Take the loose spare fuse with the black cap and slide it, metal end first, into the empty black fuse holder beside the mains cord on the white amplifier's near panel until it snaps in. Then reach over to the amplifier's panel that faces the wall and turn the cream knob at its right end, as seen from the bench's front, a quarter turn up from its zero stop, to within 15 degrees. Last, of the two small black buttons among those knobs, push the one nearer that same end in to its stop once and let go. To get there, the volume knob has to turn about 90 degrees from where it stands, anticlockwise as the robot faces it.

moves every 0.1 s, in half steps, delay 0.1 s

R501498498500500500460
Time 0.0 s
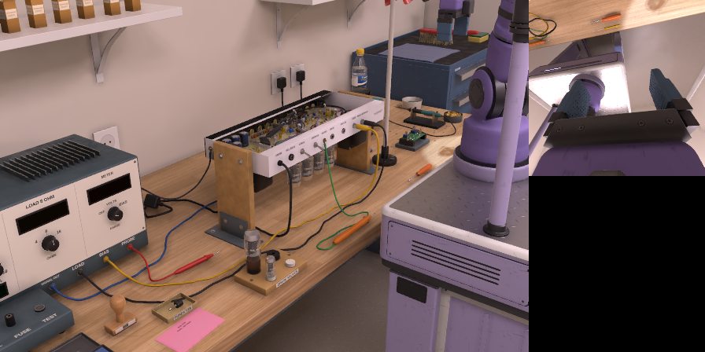C524 R627585677500600500565500576094e639486586

R489500487500492500460
R469506468500478500460
R444512446501460498477
R422516428501446498500
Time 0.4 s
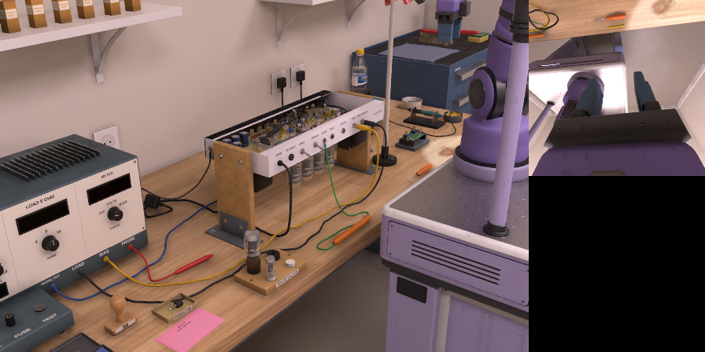C524 R620587671501600500552500586046e641487582

R412518418499438497500
R407520414499434497500
R407520414498438499500
R405520413498440499500
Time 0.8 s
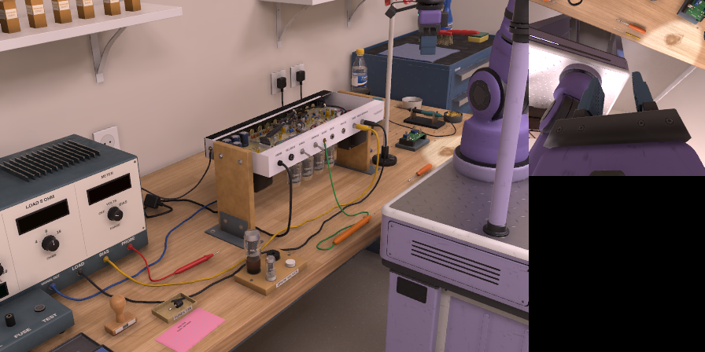C524 R601591653503600501507499600046e646488577

R407518414500446500500e505498507
R405520413500452500500
R404520412498458499500
R406520416498464499500
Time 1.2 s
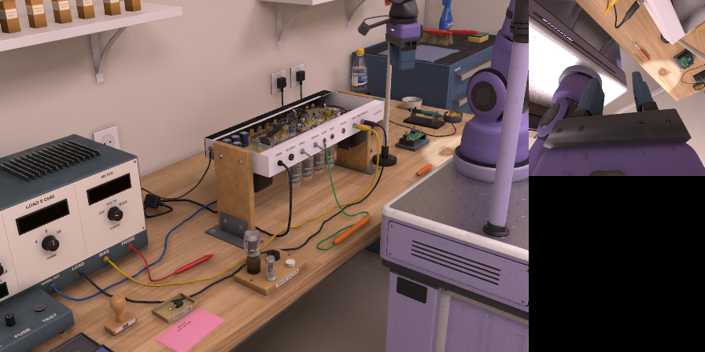C524 R583595637504600502474499596046e647488579

R405520415500468500500
R407520414500474500500
R404520412498478499500
R405520413498482499500
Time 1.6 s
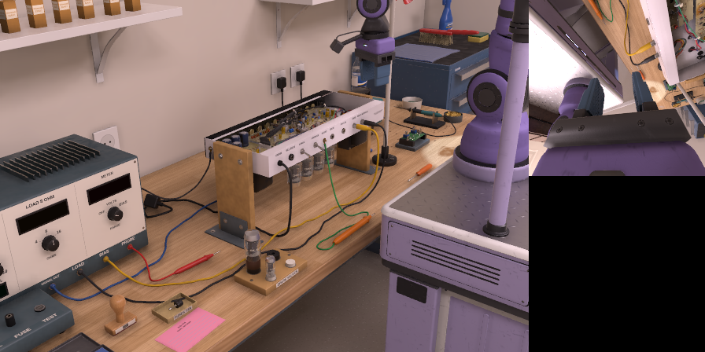C524 R560600616506600504451499587046e635486594

R404520412500482500500
R404520412500482500500
R403520414498482499500
R405520415498482499500
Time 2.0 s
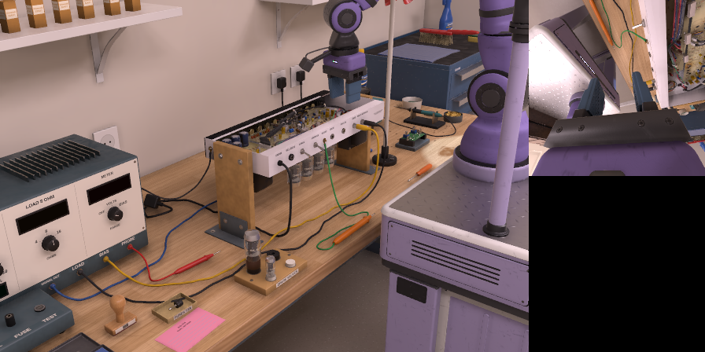C524 R539605598506600505439500579046e613488610

R406520416500482500500e380538548
R406520416500484500500
R405524415500484500500
R408526416500486500500
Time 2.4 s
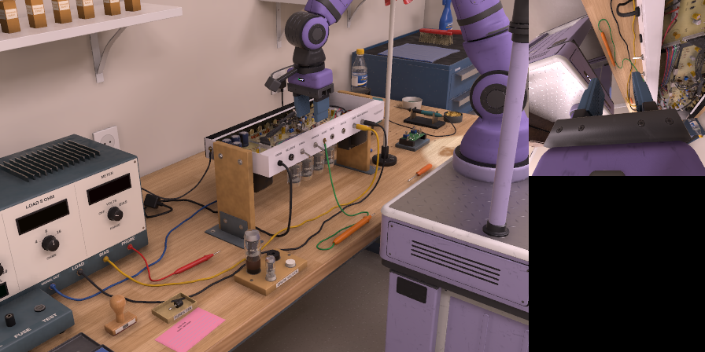C524 R518610579507600507429500571046e587498617

R410526417501488498500
R408530416501490498500
R410534417502492501500
R411536420502496501500
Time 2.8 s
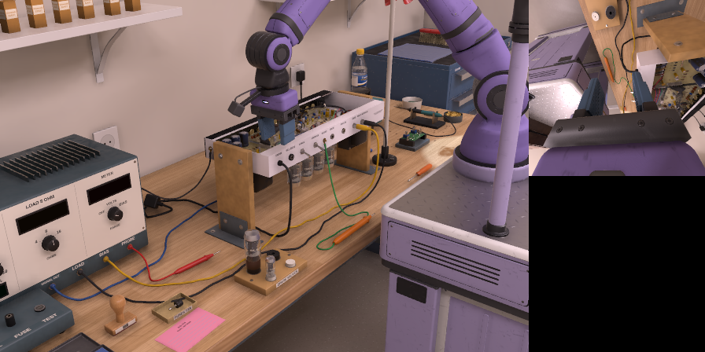C524 R498617561507599508424500565046e564512611

R409538419500498500500e408582455
R410540422500498500500e413588451
R413544424502498501500e421590443
R417550426503500499500
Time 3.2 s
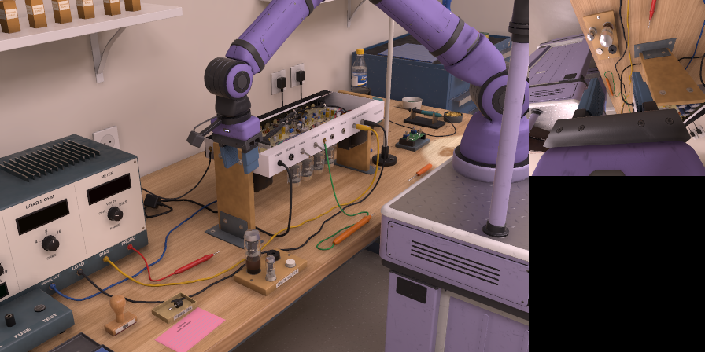C524 R478626543508599510423500563046e545530600

R421558435
R427566437
R435574444
R441584449502500501500
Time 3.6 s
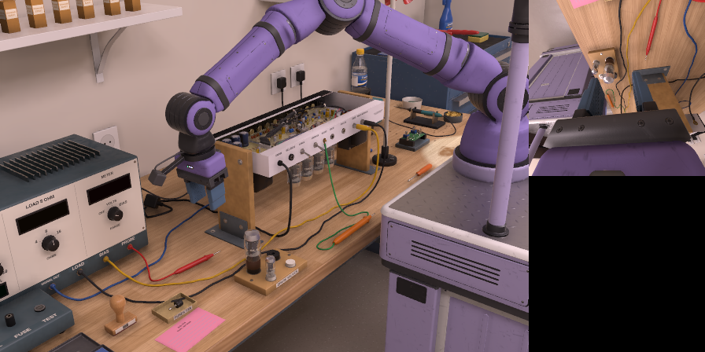C524 R462640529509599510423500563046e532552585

R448590457
R458596465500502500500
R466584474
R480564483
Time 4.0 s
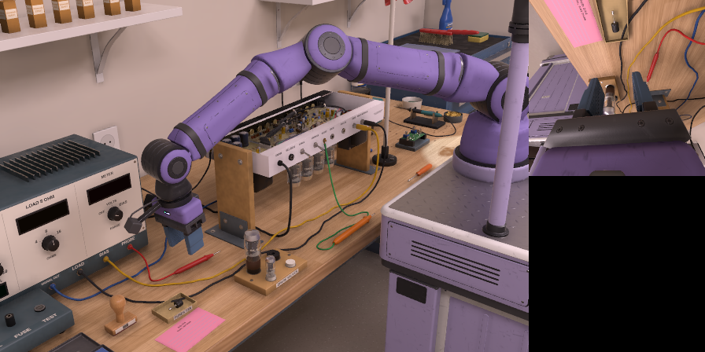C524 R452660520510599511423501564046e526576573

R489534494
R496512498
hold
hold
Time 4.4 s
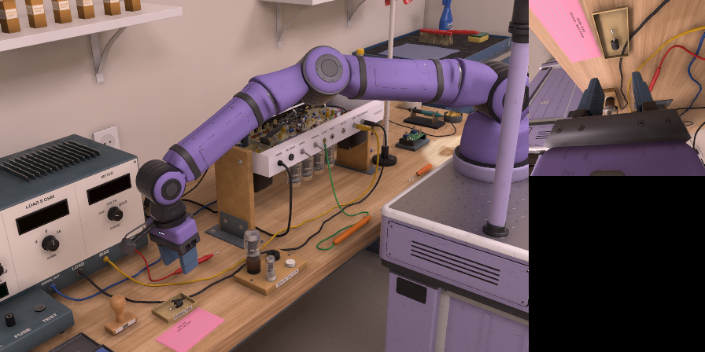C524 R450665519509599511423500564046e526581571

hold
hold
hold
R504494502
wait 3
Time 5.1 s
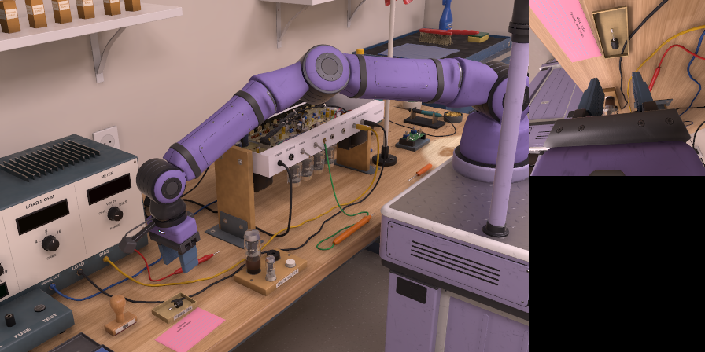C524 R450664519509599511423500564046e526581571

R504520502506500497475
R504544502510500494500
R504560502511500492500
R503564504511500492500
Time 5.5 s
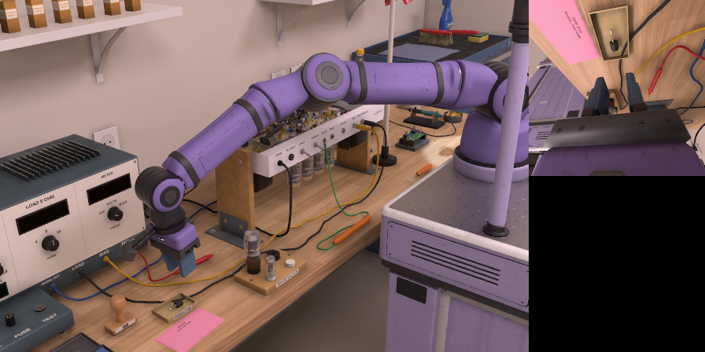C524 R450669519512598515423500564020e526586568

R503560504509500491500
R504550502507500495500
R502536501505500498500
R502524501
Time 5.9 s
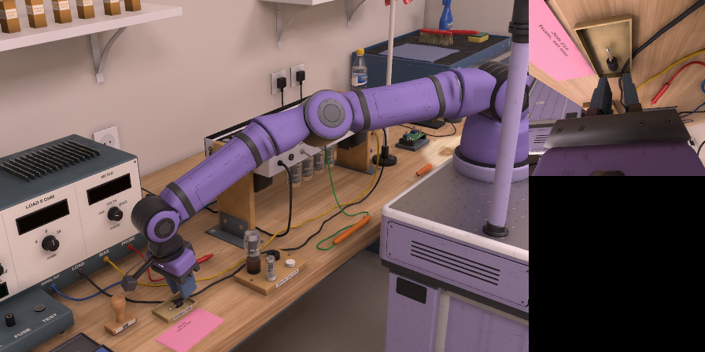C524 R450683520518596522423500564021e527606560

R502512501
hold
hold
hold
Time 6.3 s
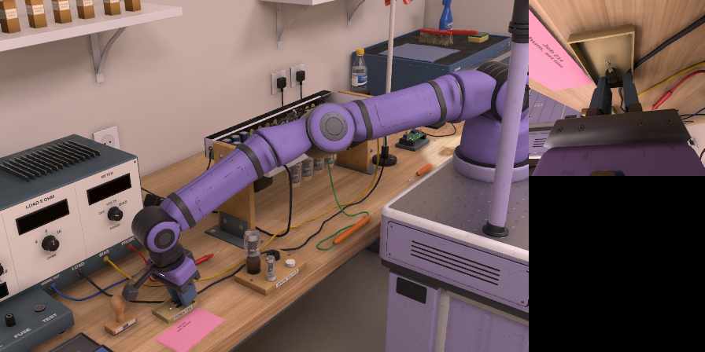C524 R450686520518596522423500564021e528609559

R503496499500500500479
hold
hold
R504498502
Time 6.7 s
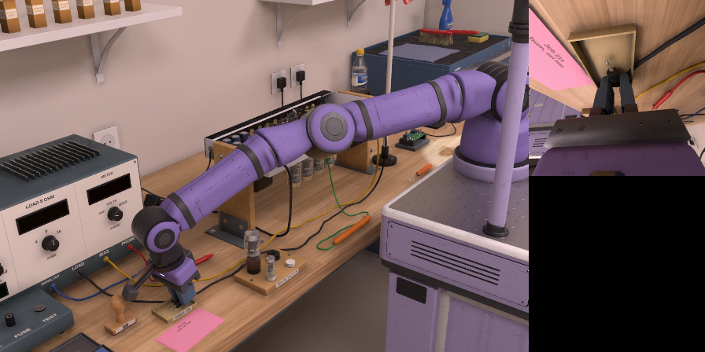C524 R450686520518596522423500564013e528609559

hold
hold
hold
hold
R504472500
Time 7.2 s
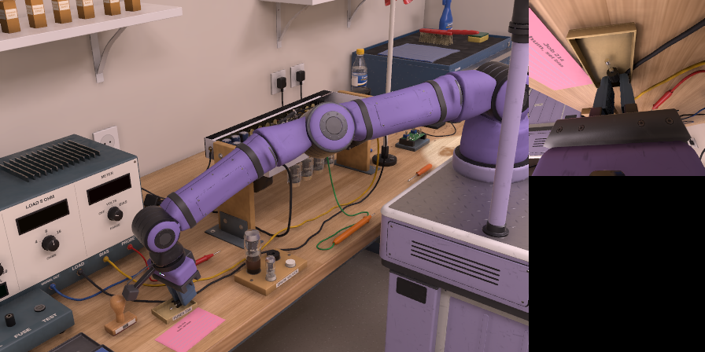C524 R450686520518596522423500564013e528608559

R506442501500504500500
R509410505498512499500
R512394506498520499500e492408537
R517386506500524500500e498404539
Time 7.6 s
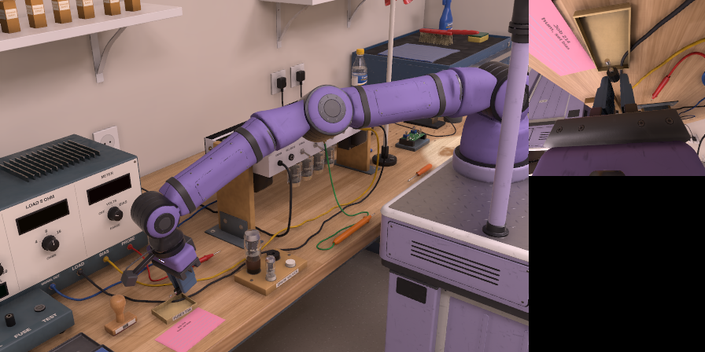C524 R452672521519596521427500569013e526592565

R524384510500528500500
R536396518500534500500
R547406527498538499500
R564420538499544497500
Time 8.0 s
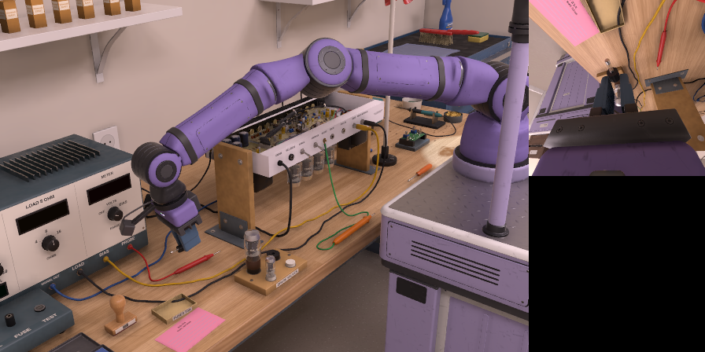C524 R458649524523596516445499584013e528567576

R575434546501548498500
R585446553501552498500
R593452559498554499500
R595458565498554499500e559394578
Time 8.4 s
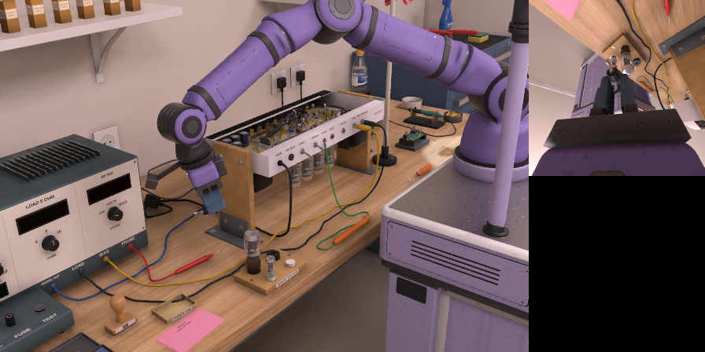C524 R474636535527596506479500598013e538541591

R594462567501552498500e563404569
R594466571501550498500
R591468572498548499500
R587472572498548499500
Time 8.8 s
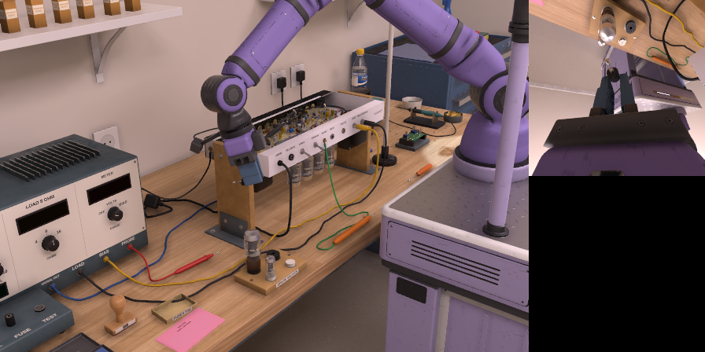C524 R494629550527596495518500598013e553521604

R581476569501544498500
R562482555501532498500
R542488537500522500500
R520494517
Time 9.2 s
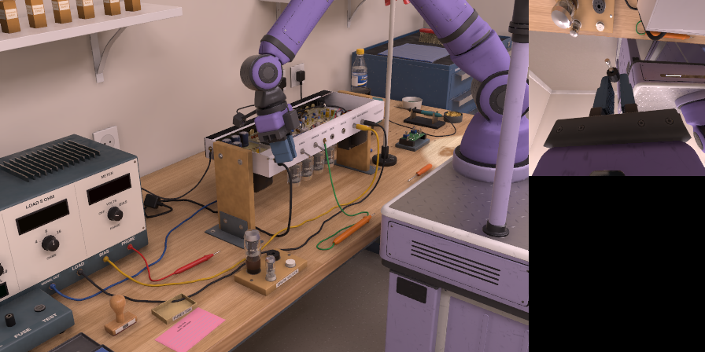C524 R509625563525596487545500589013e566510611

R507498504500502500500
hold
hold
hold
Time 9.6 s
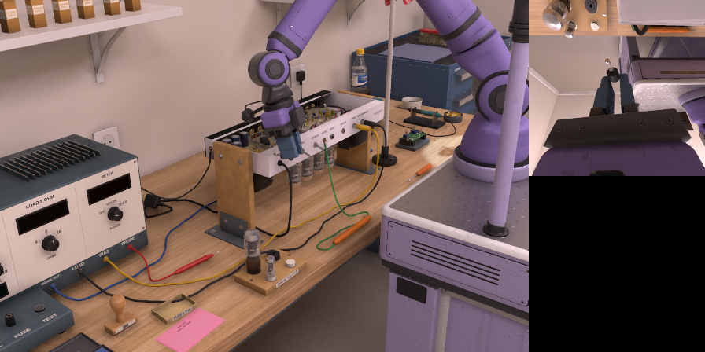C524 R511624564524596487547500588013e567509611

R503498499
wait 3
R516508513500508500500
R532518530500518500500
R544526545500524500500
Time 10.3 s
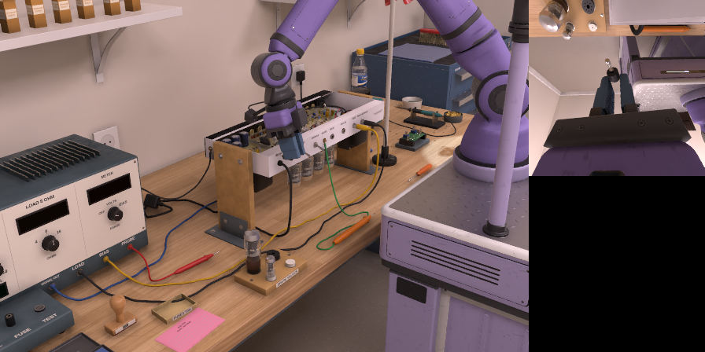C524 R514627568524596485553500585013e569508612

R548530554501526498500
R538530553501524498500
R524528546502518501500
R508520536500512500500
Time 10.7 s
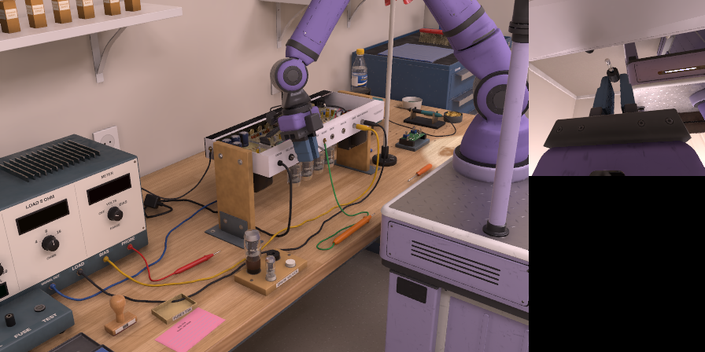C524 R521634579521596481567500574013e572506616

R496510525500506500500
R494504515
hold
hold
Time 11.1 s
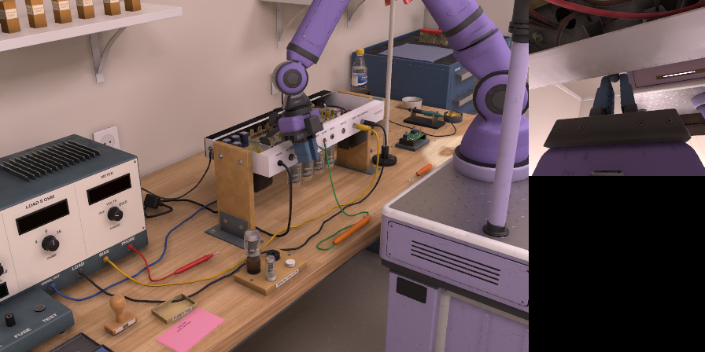C524 R521635582521596481569500573013e571507618

hold
R501500498
R500500500500502500500
R499500502
R498498504
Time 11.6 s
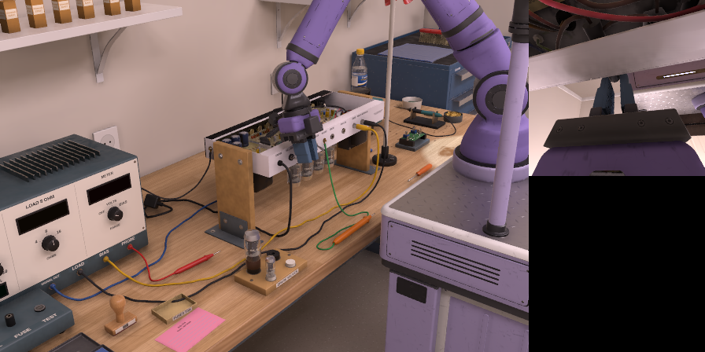C524 R520636583520596481569500572013e571507618

R496498503
R497498501
hold
hold
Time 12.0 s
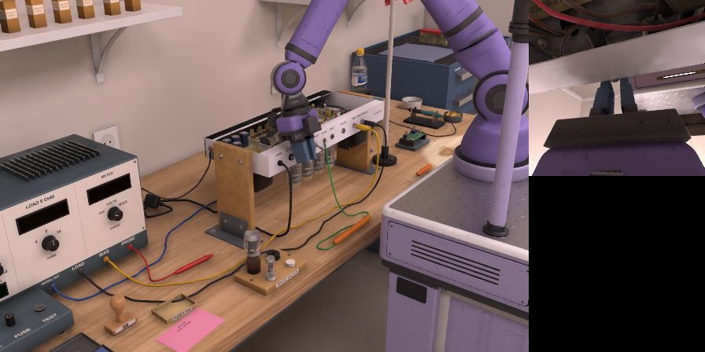C524 R520635583520596481569500572013e571508619

R500498500
R499498502
R497498505
R495498506
R493498505
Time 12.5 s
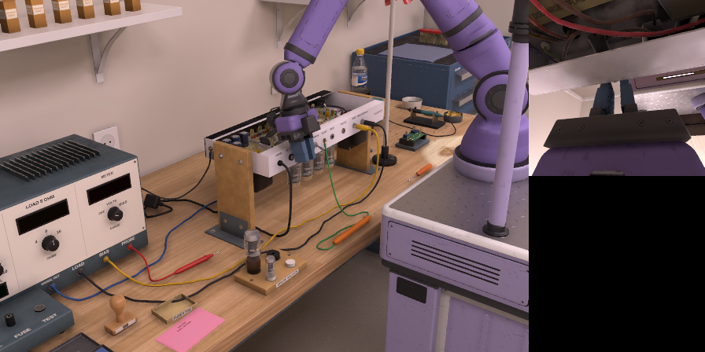C524 R519635584521596481569500572013e570508619

R493498505
R492498507
R492498507e496506512
R492498507
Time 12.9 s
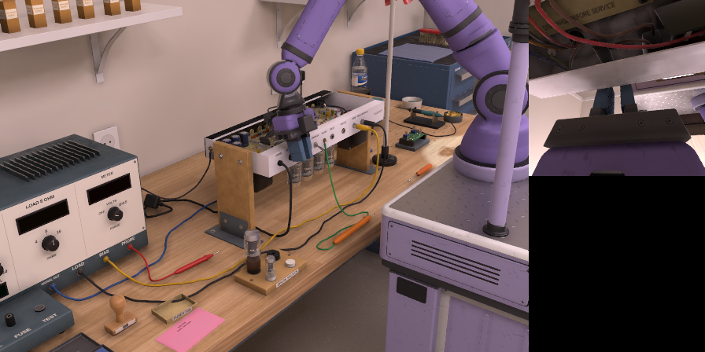C524 R517635585521596480569499572013e569509620

R491498509
R488498510
R488498510
R487498511
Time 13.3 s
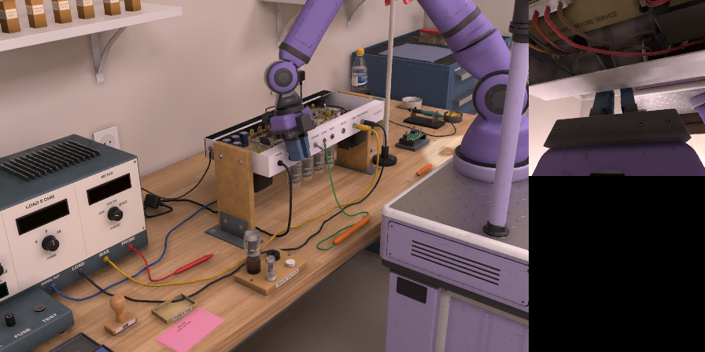C524 R516635586522596480569499572013e569509621

R484498514
R500498500502500501500
R501498498503500504500
hold
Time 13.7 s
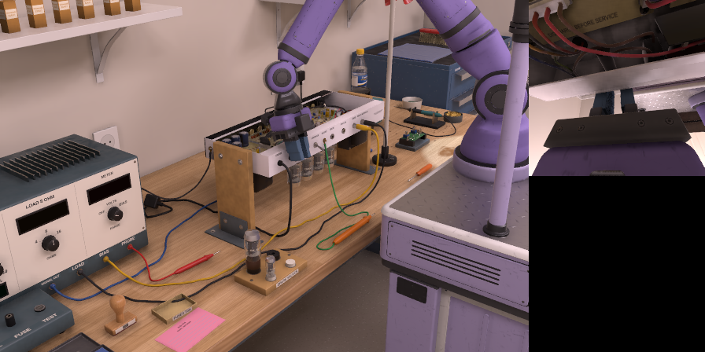C524 R516636586522595480569499572013e569510621

R500498500
hold
hold
R503498499500500500500
hold
hold
hold
R503498499500500500512
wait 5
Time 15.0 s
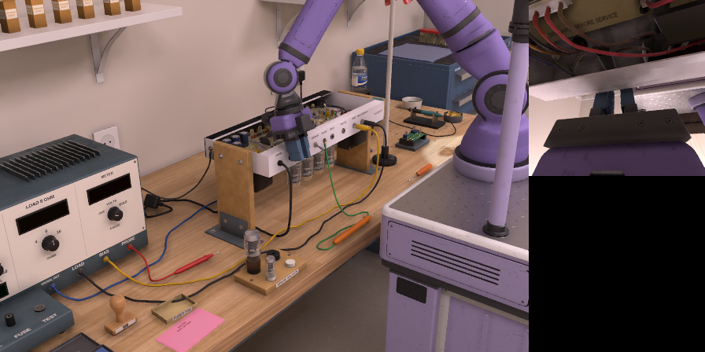C524 R516636586522596480569499572013e569509621

hold
R505484496501500503500
R508466493
R511442497501502503500
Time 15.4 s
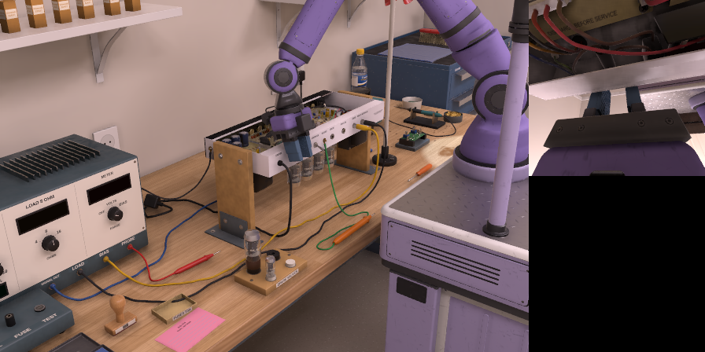C524 R517633586521596480569500572025e572507620

R510428507
R509430531500500496500
R505446564501500489500
R501472595503500486500
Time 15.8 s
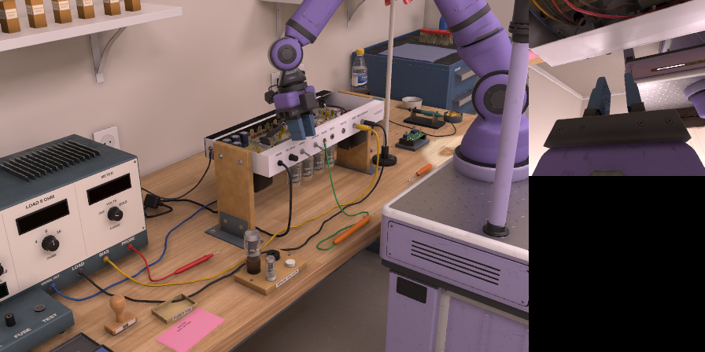C524 R518619590522596481570498572025e582501621

R499492614502500483500
R498502625503502481500
R498504625503502481500
R499502623503502481500
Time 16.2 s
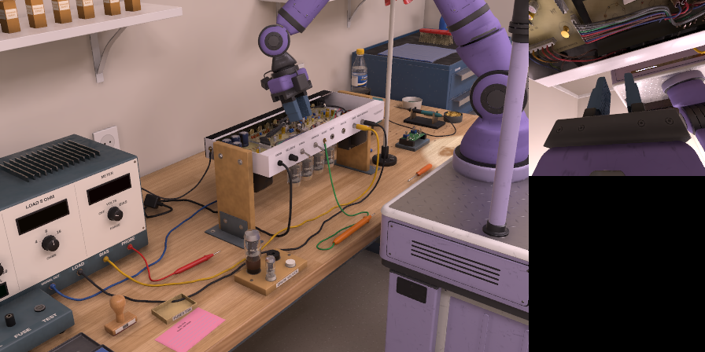C524 R518618616534592482569488571025e579505630

R498504625504502479500
R497504623504500479500
R497504624503500481500e474540554
R498502625505502482500e475544557
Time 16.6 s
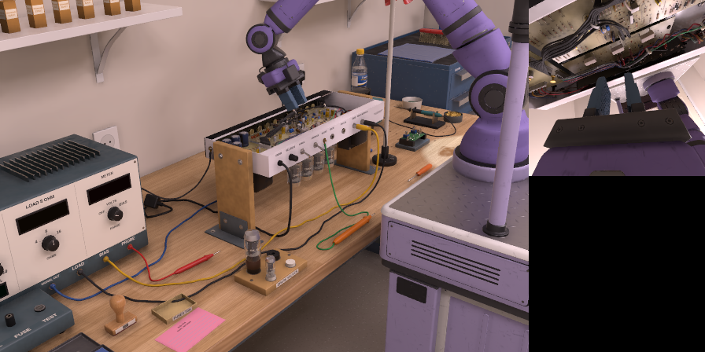C524 R517618643548586483567476570025e573513641

R498502621505502482500
R497502623503500481500
R497504624503500481500
R498506621503502481500
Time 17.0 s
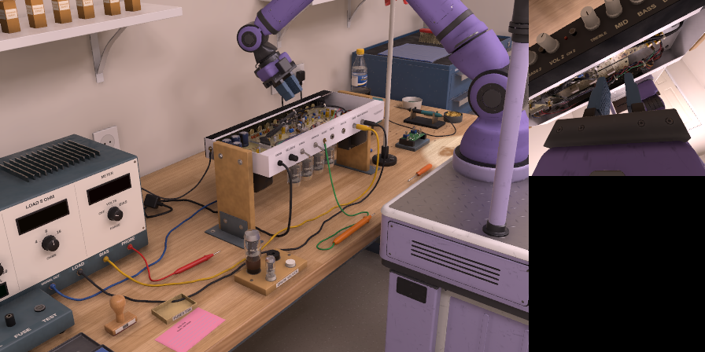C524 R516619671559579484564466569025e567524653

R501508615504502479500
R506522602504502479500
R510540589502504479500
R518560566500506478500
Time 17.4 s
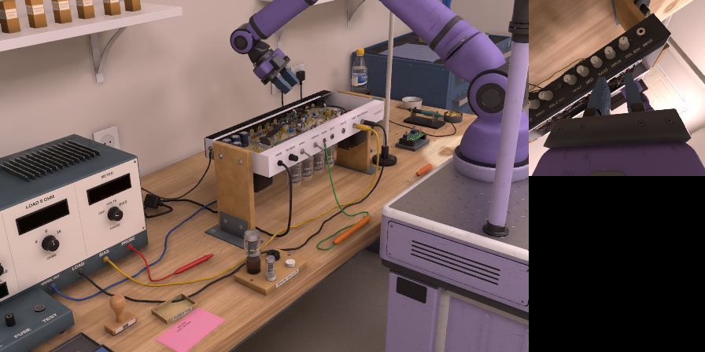C524 R516623695570569484560455566025e560539663

R522574545498508478500
R522568527498508483500
R518552514499506488500
R511524501499502493500
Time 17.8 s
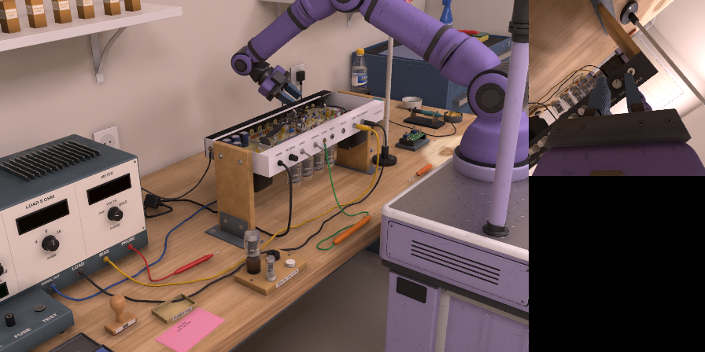C524 R520637705579558478556447564025e555553669

R504508497
hold
R501498498
hold
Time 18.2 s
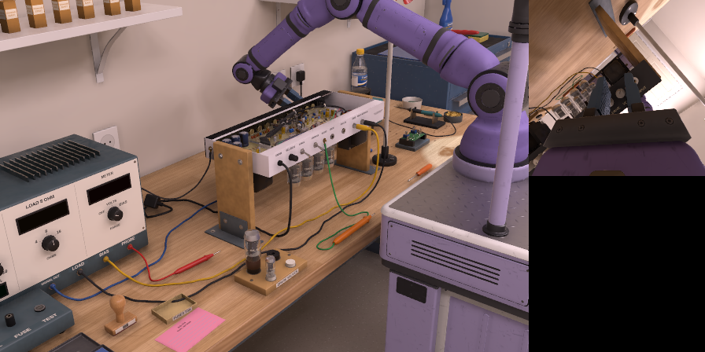C524 R521640705580556478555446564025e555555670

R508496488e507492504
R516492477501500498500
R519492476
R516494481
R510496489
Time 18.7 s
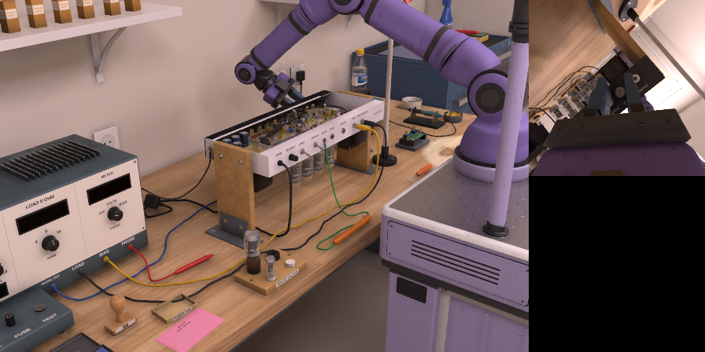C524 R524639701580555478555446563025e557550669

hold
hold
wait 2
R503498499500500500475
hold
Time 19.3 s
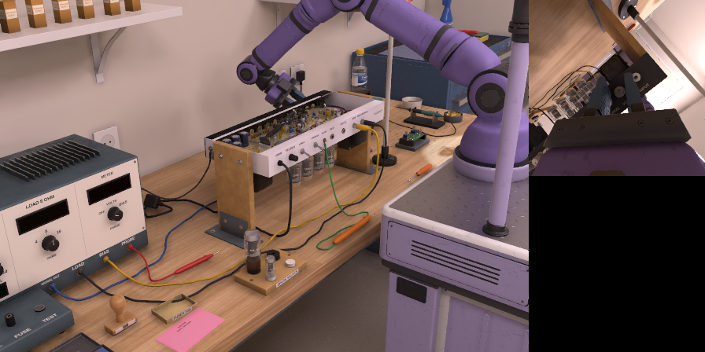C524 R525639700580555478555446563025e557550669

R501498498
hold
R501498498505500496500
R502496501517500484500
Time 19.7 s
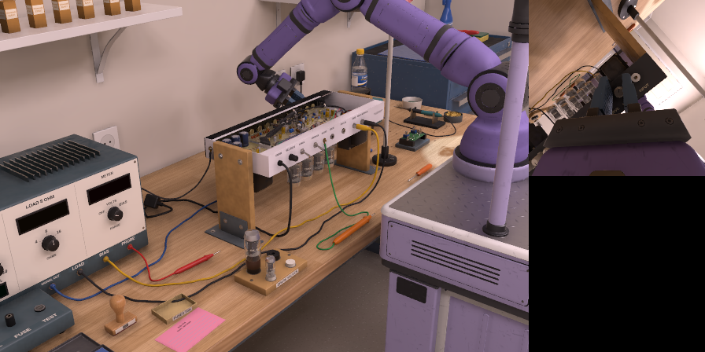C524 R525639701581555479554444563019e556550668

R504496502529500474500
R504494502538500466500
R505494503545500460500
R505494503546500459500
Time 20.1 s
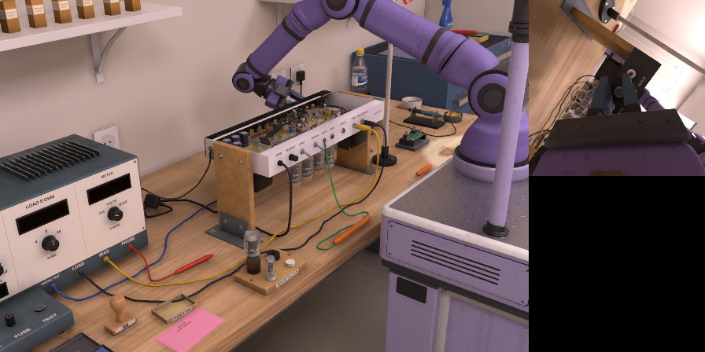C524 R525638701592538491538418543019e548555661

R505494503543500459500
R505494503537498467500e457540457
R504494502529498474500e460534455
Re479520476
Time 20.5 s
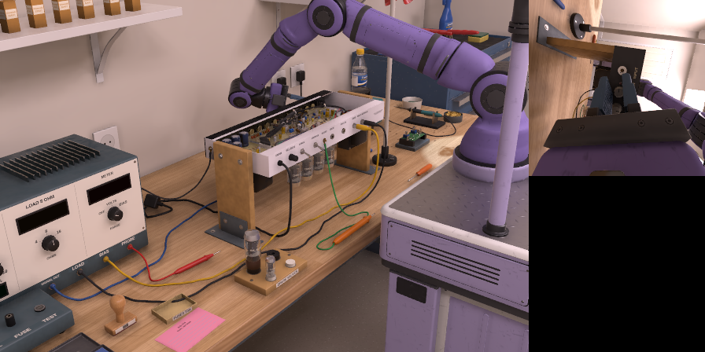C524 R525636701599516499516403518019e539563652

hold
R504498500501500498500
hold
R504498500500500500510
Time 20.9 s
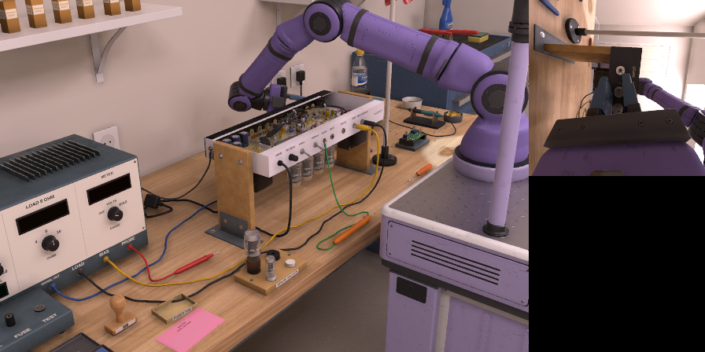C524 R525636701599514499514402516019e538564651

R504498500500500500507
hold
hold
R501500498493500505500
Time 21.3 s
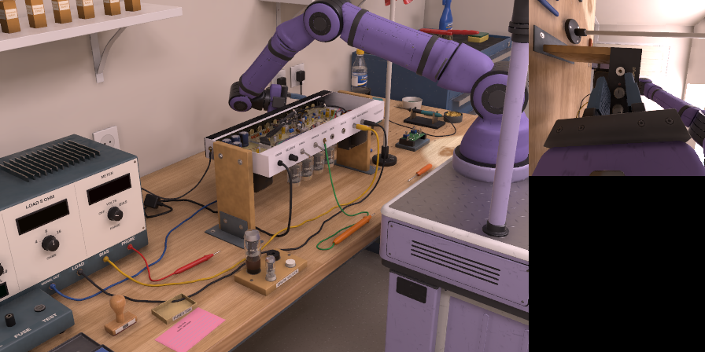C524 R526636702599514499514402516026e538563651

R499502497479500519500
R499502497466500532500
R499502497454500541500
R498504495450500544500
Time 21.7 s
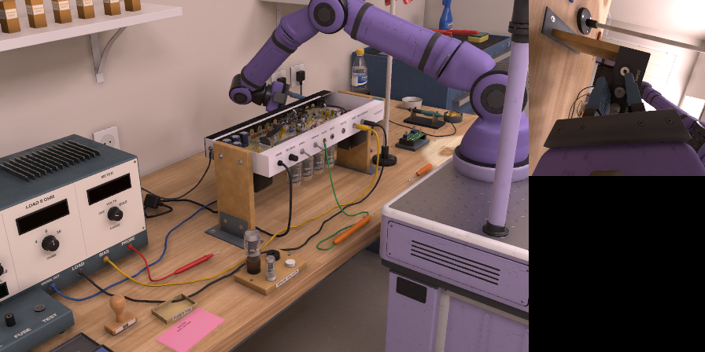C524 R525638701594534494533414539026e544557656

R498502495453500543500
R498502495461500536500
R499500497471500526500
R499500497481500515500
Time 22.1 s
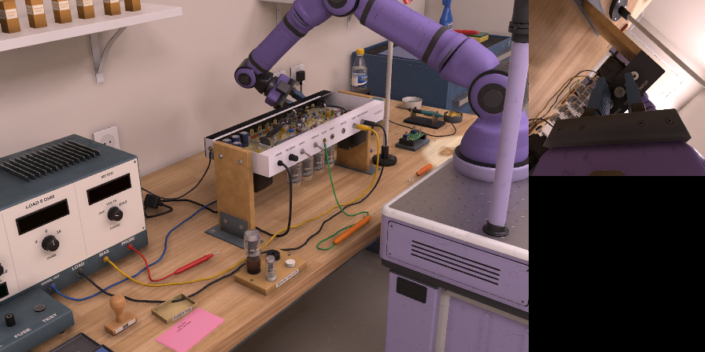C524 R525639701582553481553441561026e552550663

R499498497492502507500
R501498498
hold
hold
R501498498500500500474
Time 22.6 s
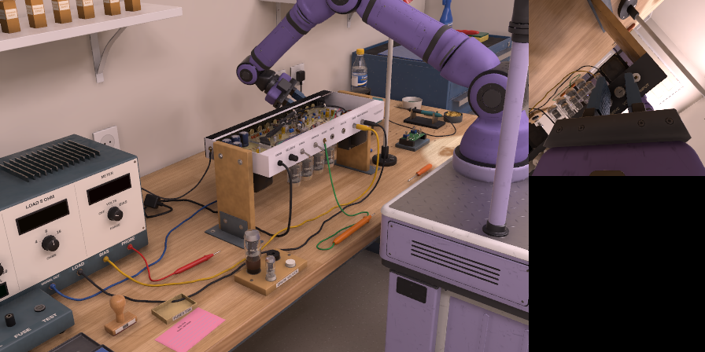C524 R525639701580555478555445563026e554550664

hold
hold
hold
R501498498505500496500
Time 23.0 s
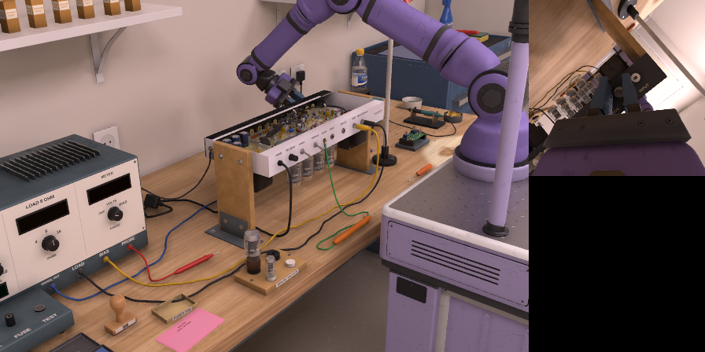C524 R525639701580555478555445563019e554550664

R503496499516500486500
R504496500529500474500
R504494500540498467500
R505494503545498460500
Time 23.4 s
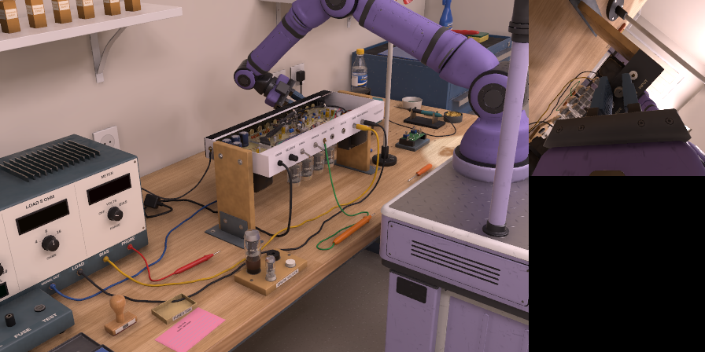C524 R525638701589544488544426550019e548553659

R506492501546500459500e459542470
R506492501543500461500
R506494501538498466500
R504494500529498474500e470534471
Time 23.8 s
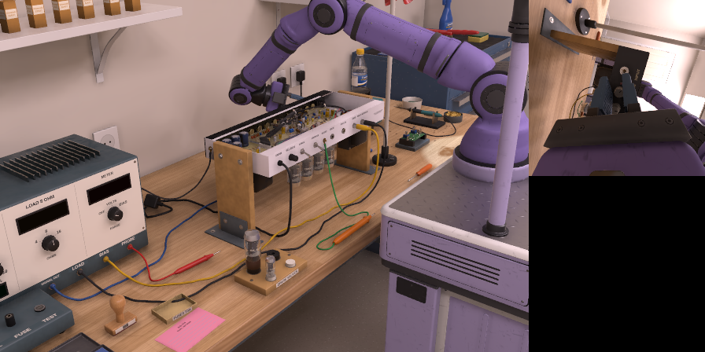C524 R525637701598520498520405523019e540562653

Re481522479
R504498500505500496500
hold
hold
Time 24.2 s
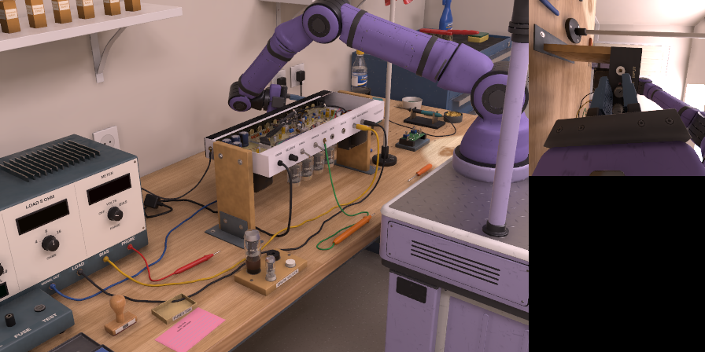C524 R525636701599514499514402516019e538564650

R497500505500498500510
R490500511500498500506e493518496
R477500513495500504500e486526493
R470498509488500510500e487522491
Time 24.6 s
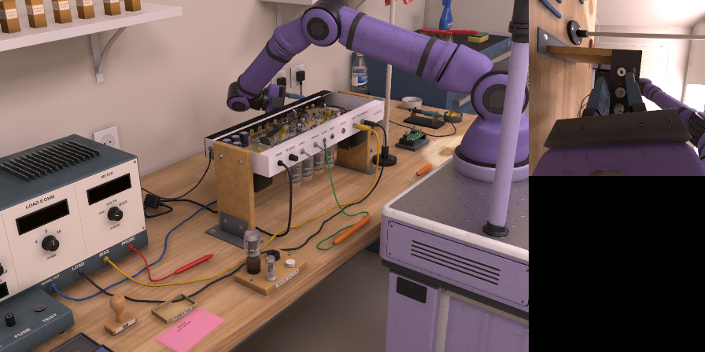C524 R523637703599516499516403518025e536567649

R469500491478498520500e499500497
R469504473468498531500e512474504
R467504463463498537500
R468504461460498538500
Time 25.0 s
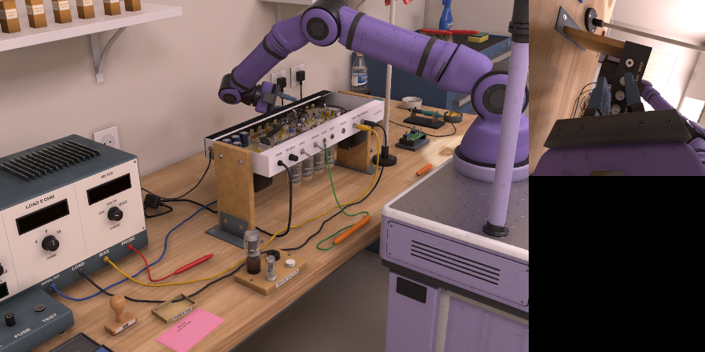C524 R515638699594535495534414538025e538563649

R467502460460498538500
R467502463461500536500
R467502460461500536500
R467502460463500537500
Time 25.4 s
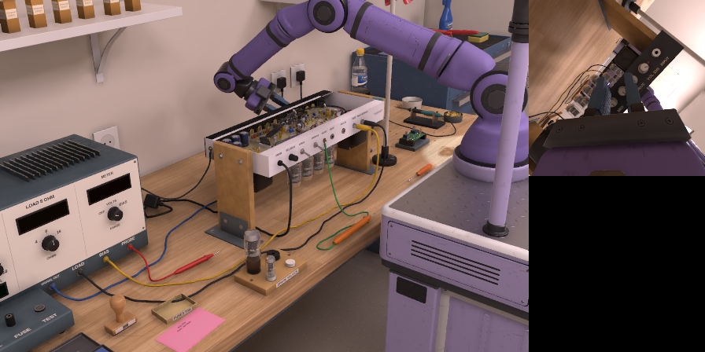C524 R508639691581556482553442561025e542557653

R467500460462500539500
R467500460460498538500
R467500460461498536500
R468500461465500534500
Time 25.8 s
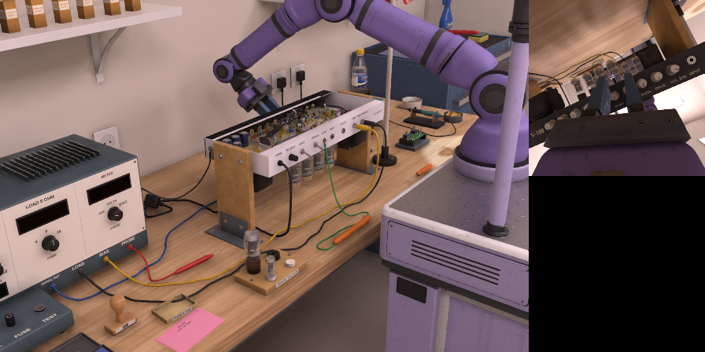C524 R500640682564568465564479574025e547553658

R477498470473500526500
R485498481482500518500
R492498489491500509500
hold
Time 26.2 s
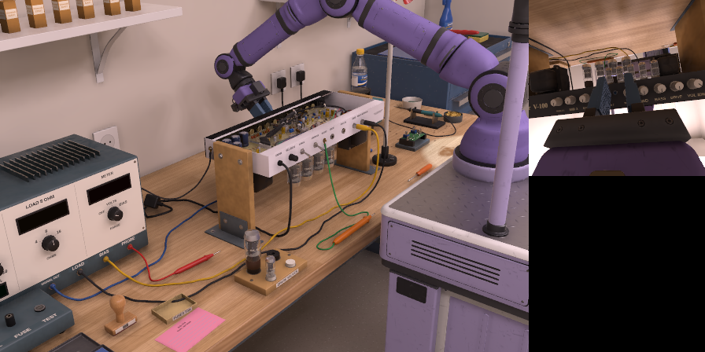C524 R496640678554571455565499576025e550552661

hold
hold
R504498493499502502475
R506496483
R513496475500502500500
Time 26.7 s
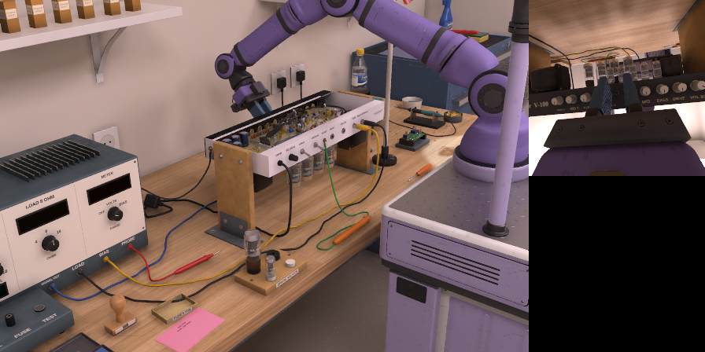C524 R497640676553571453565501576000e550551661

R520498470
R523498473
R520496479
R516498486
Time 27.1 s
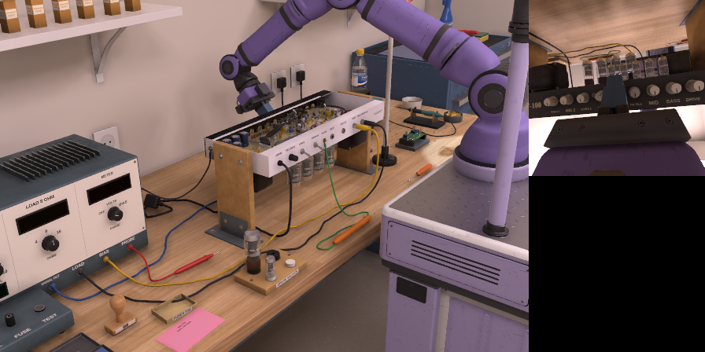C524 R501640671553571453566500575000e552546659

R512498490
R508498493
R506498492
hold
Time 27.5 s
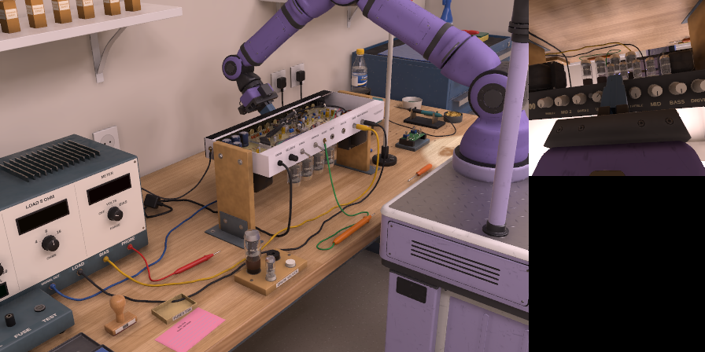C524 R502640670553571453566500575000e553544658

R506498492
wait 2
R496498500
R485498508498498499500
R476498517
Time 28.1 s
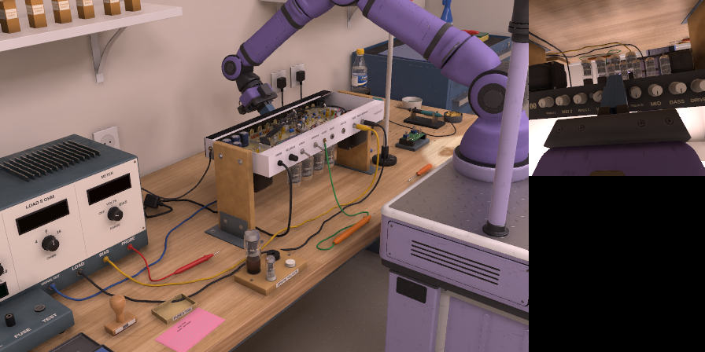C524 R500640671553571453565500576000e552546659

R475498523
R485500515
R495498504
hold
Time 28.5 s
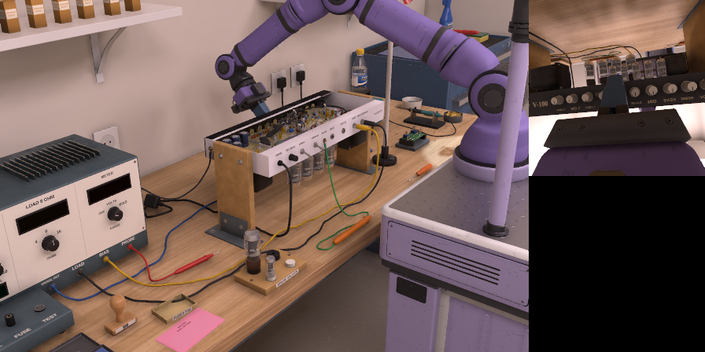C524 R497640674554570453565500576000e550550660

hold
R499476502504500505540
R493450505509500509540
R488426510511500513540
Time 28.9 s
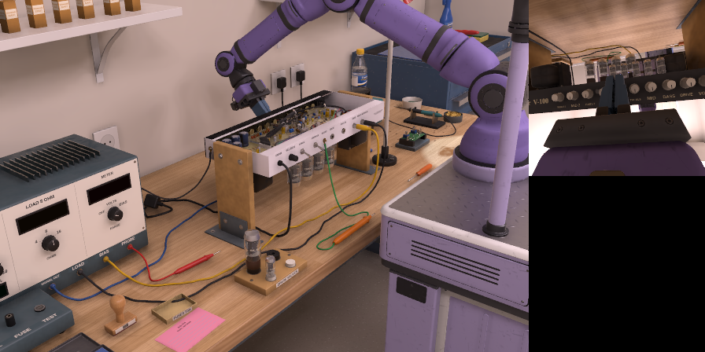C524 R496635675551574456565500576023e552546658

R487418511513500514540
R491430509511500513529
R495450506509500509500
R498474504
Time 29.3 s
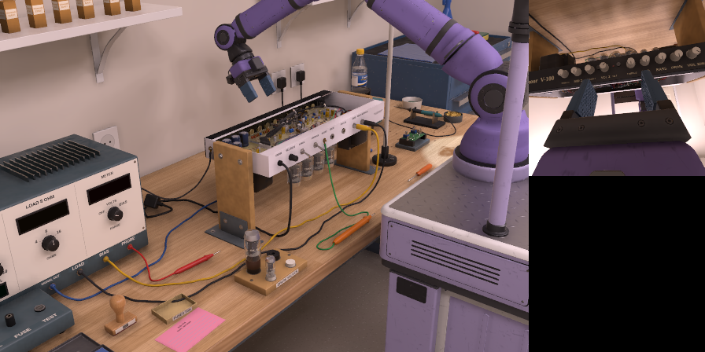C524 R493620677544581462565500576070e556536655

R500490500502502501500
hold
R501498498500500500500
hold
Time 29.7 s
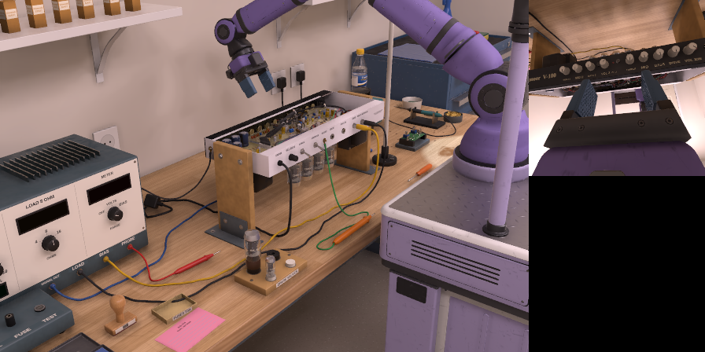C524 R493619677544582462566500575070e557536655

hold
hold
hold
R503498499
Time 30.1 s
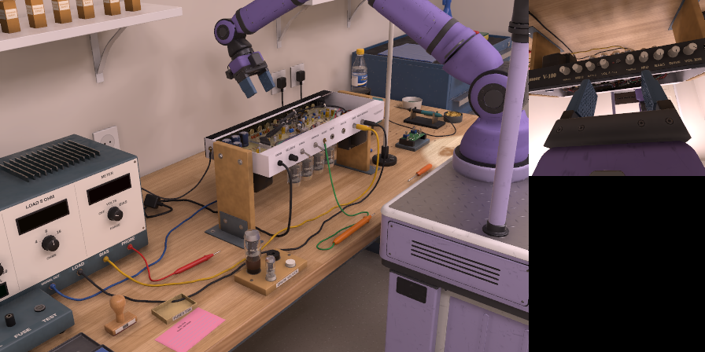C524 R493620677544582462566500575070e557536655

hold
hold
hold
hold
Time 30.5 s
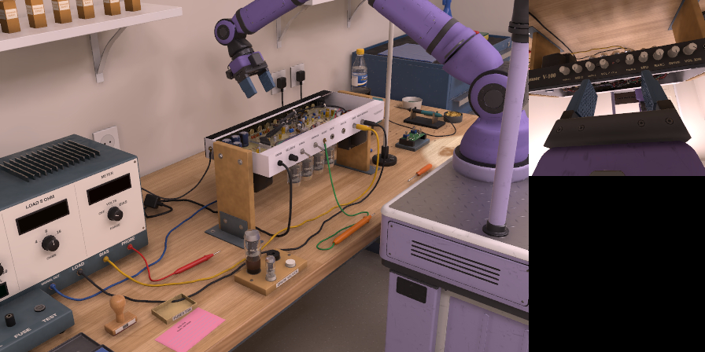C524 R493620677544582462566500575070e557536655

done
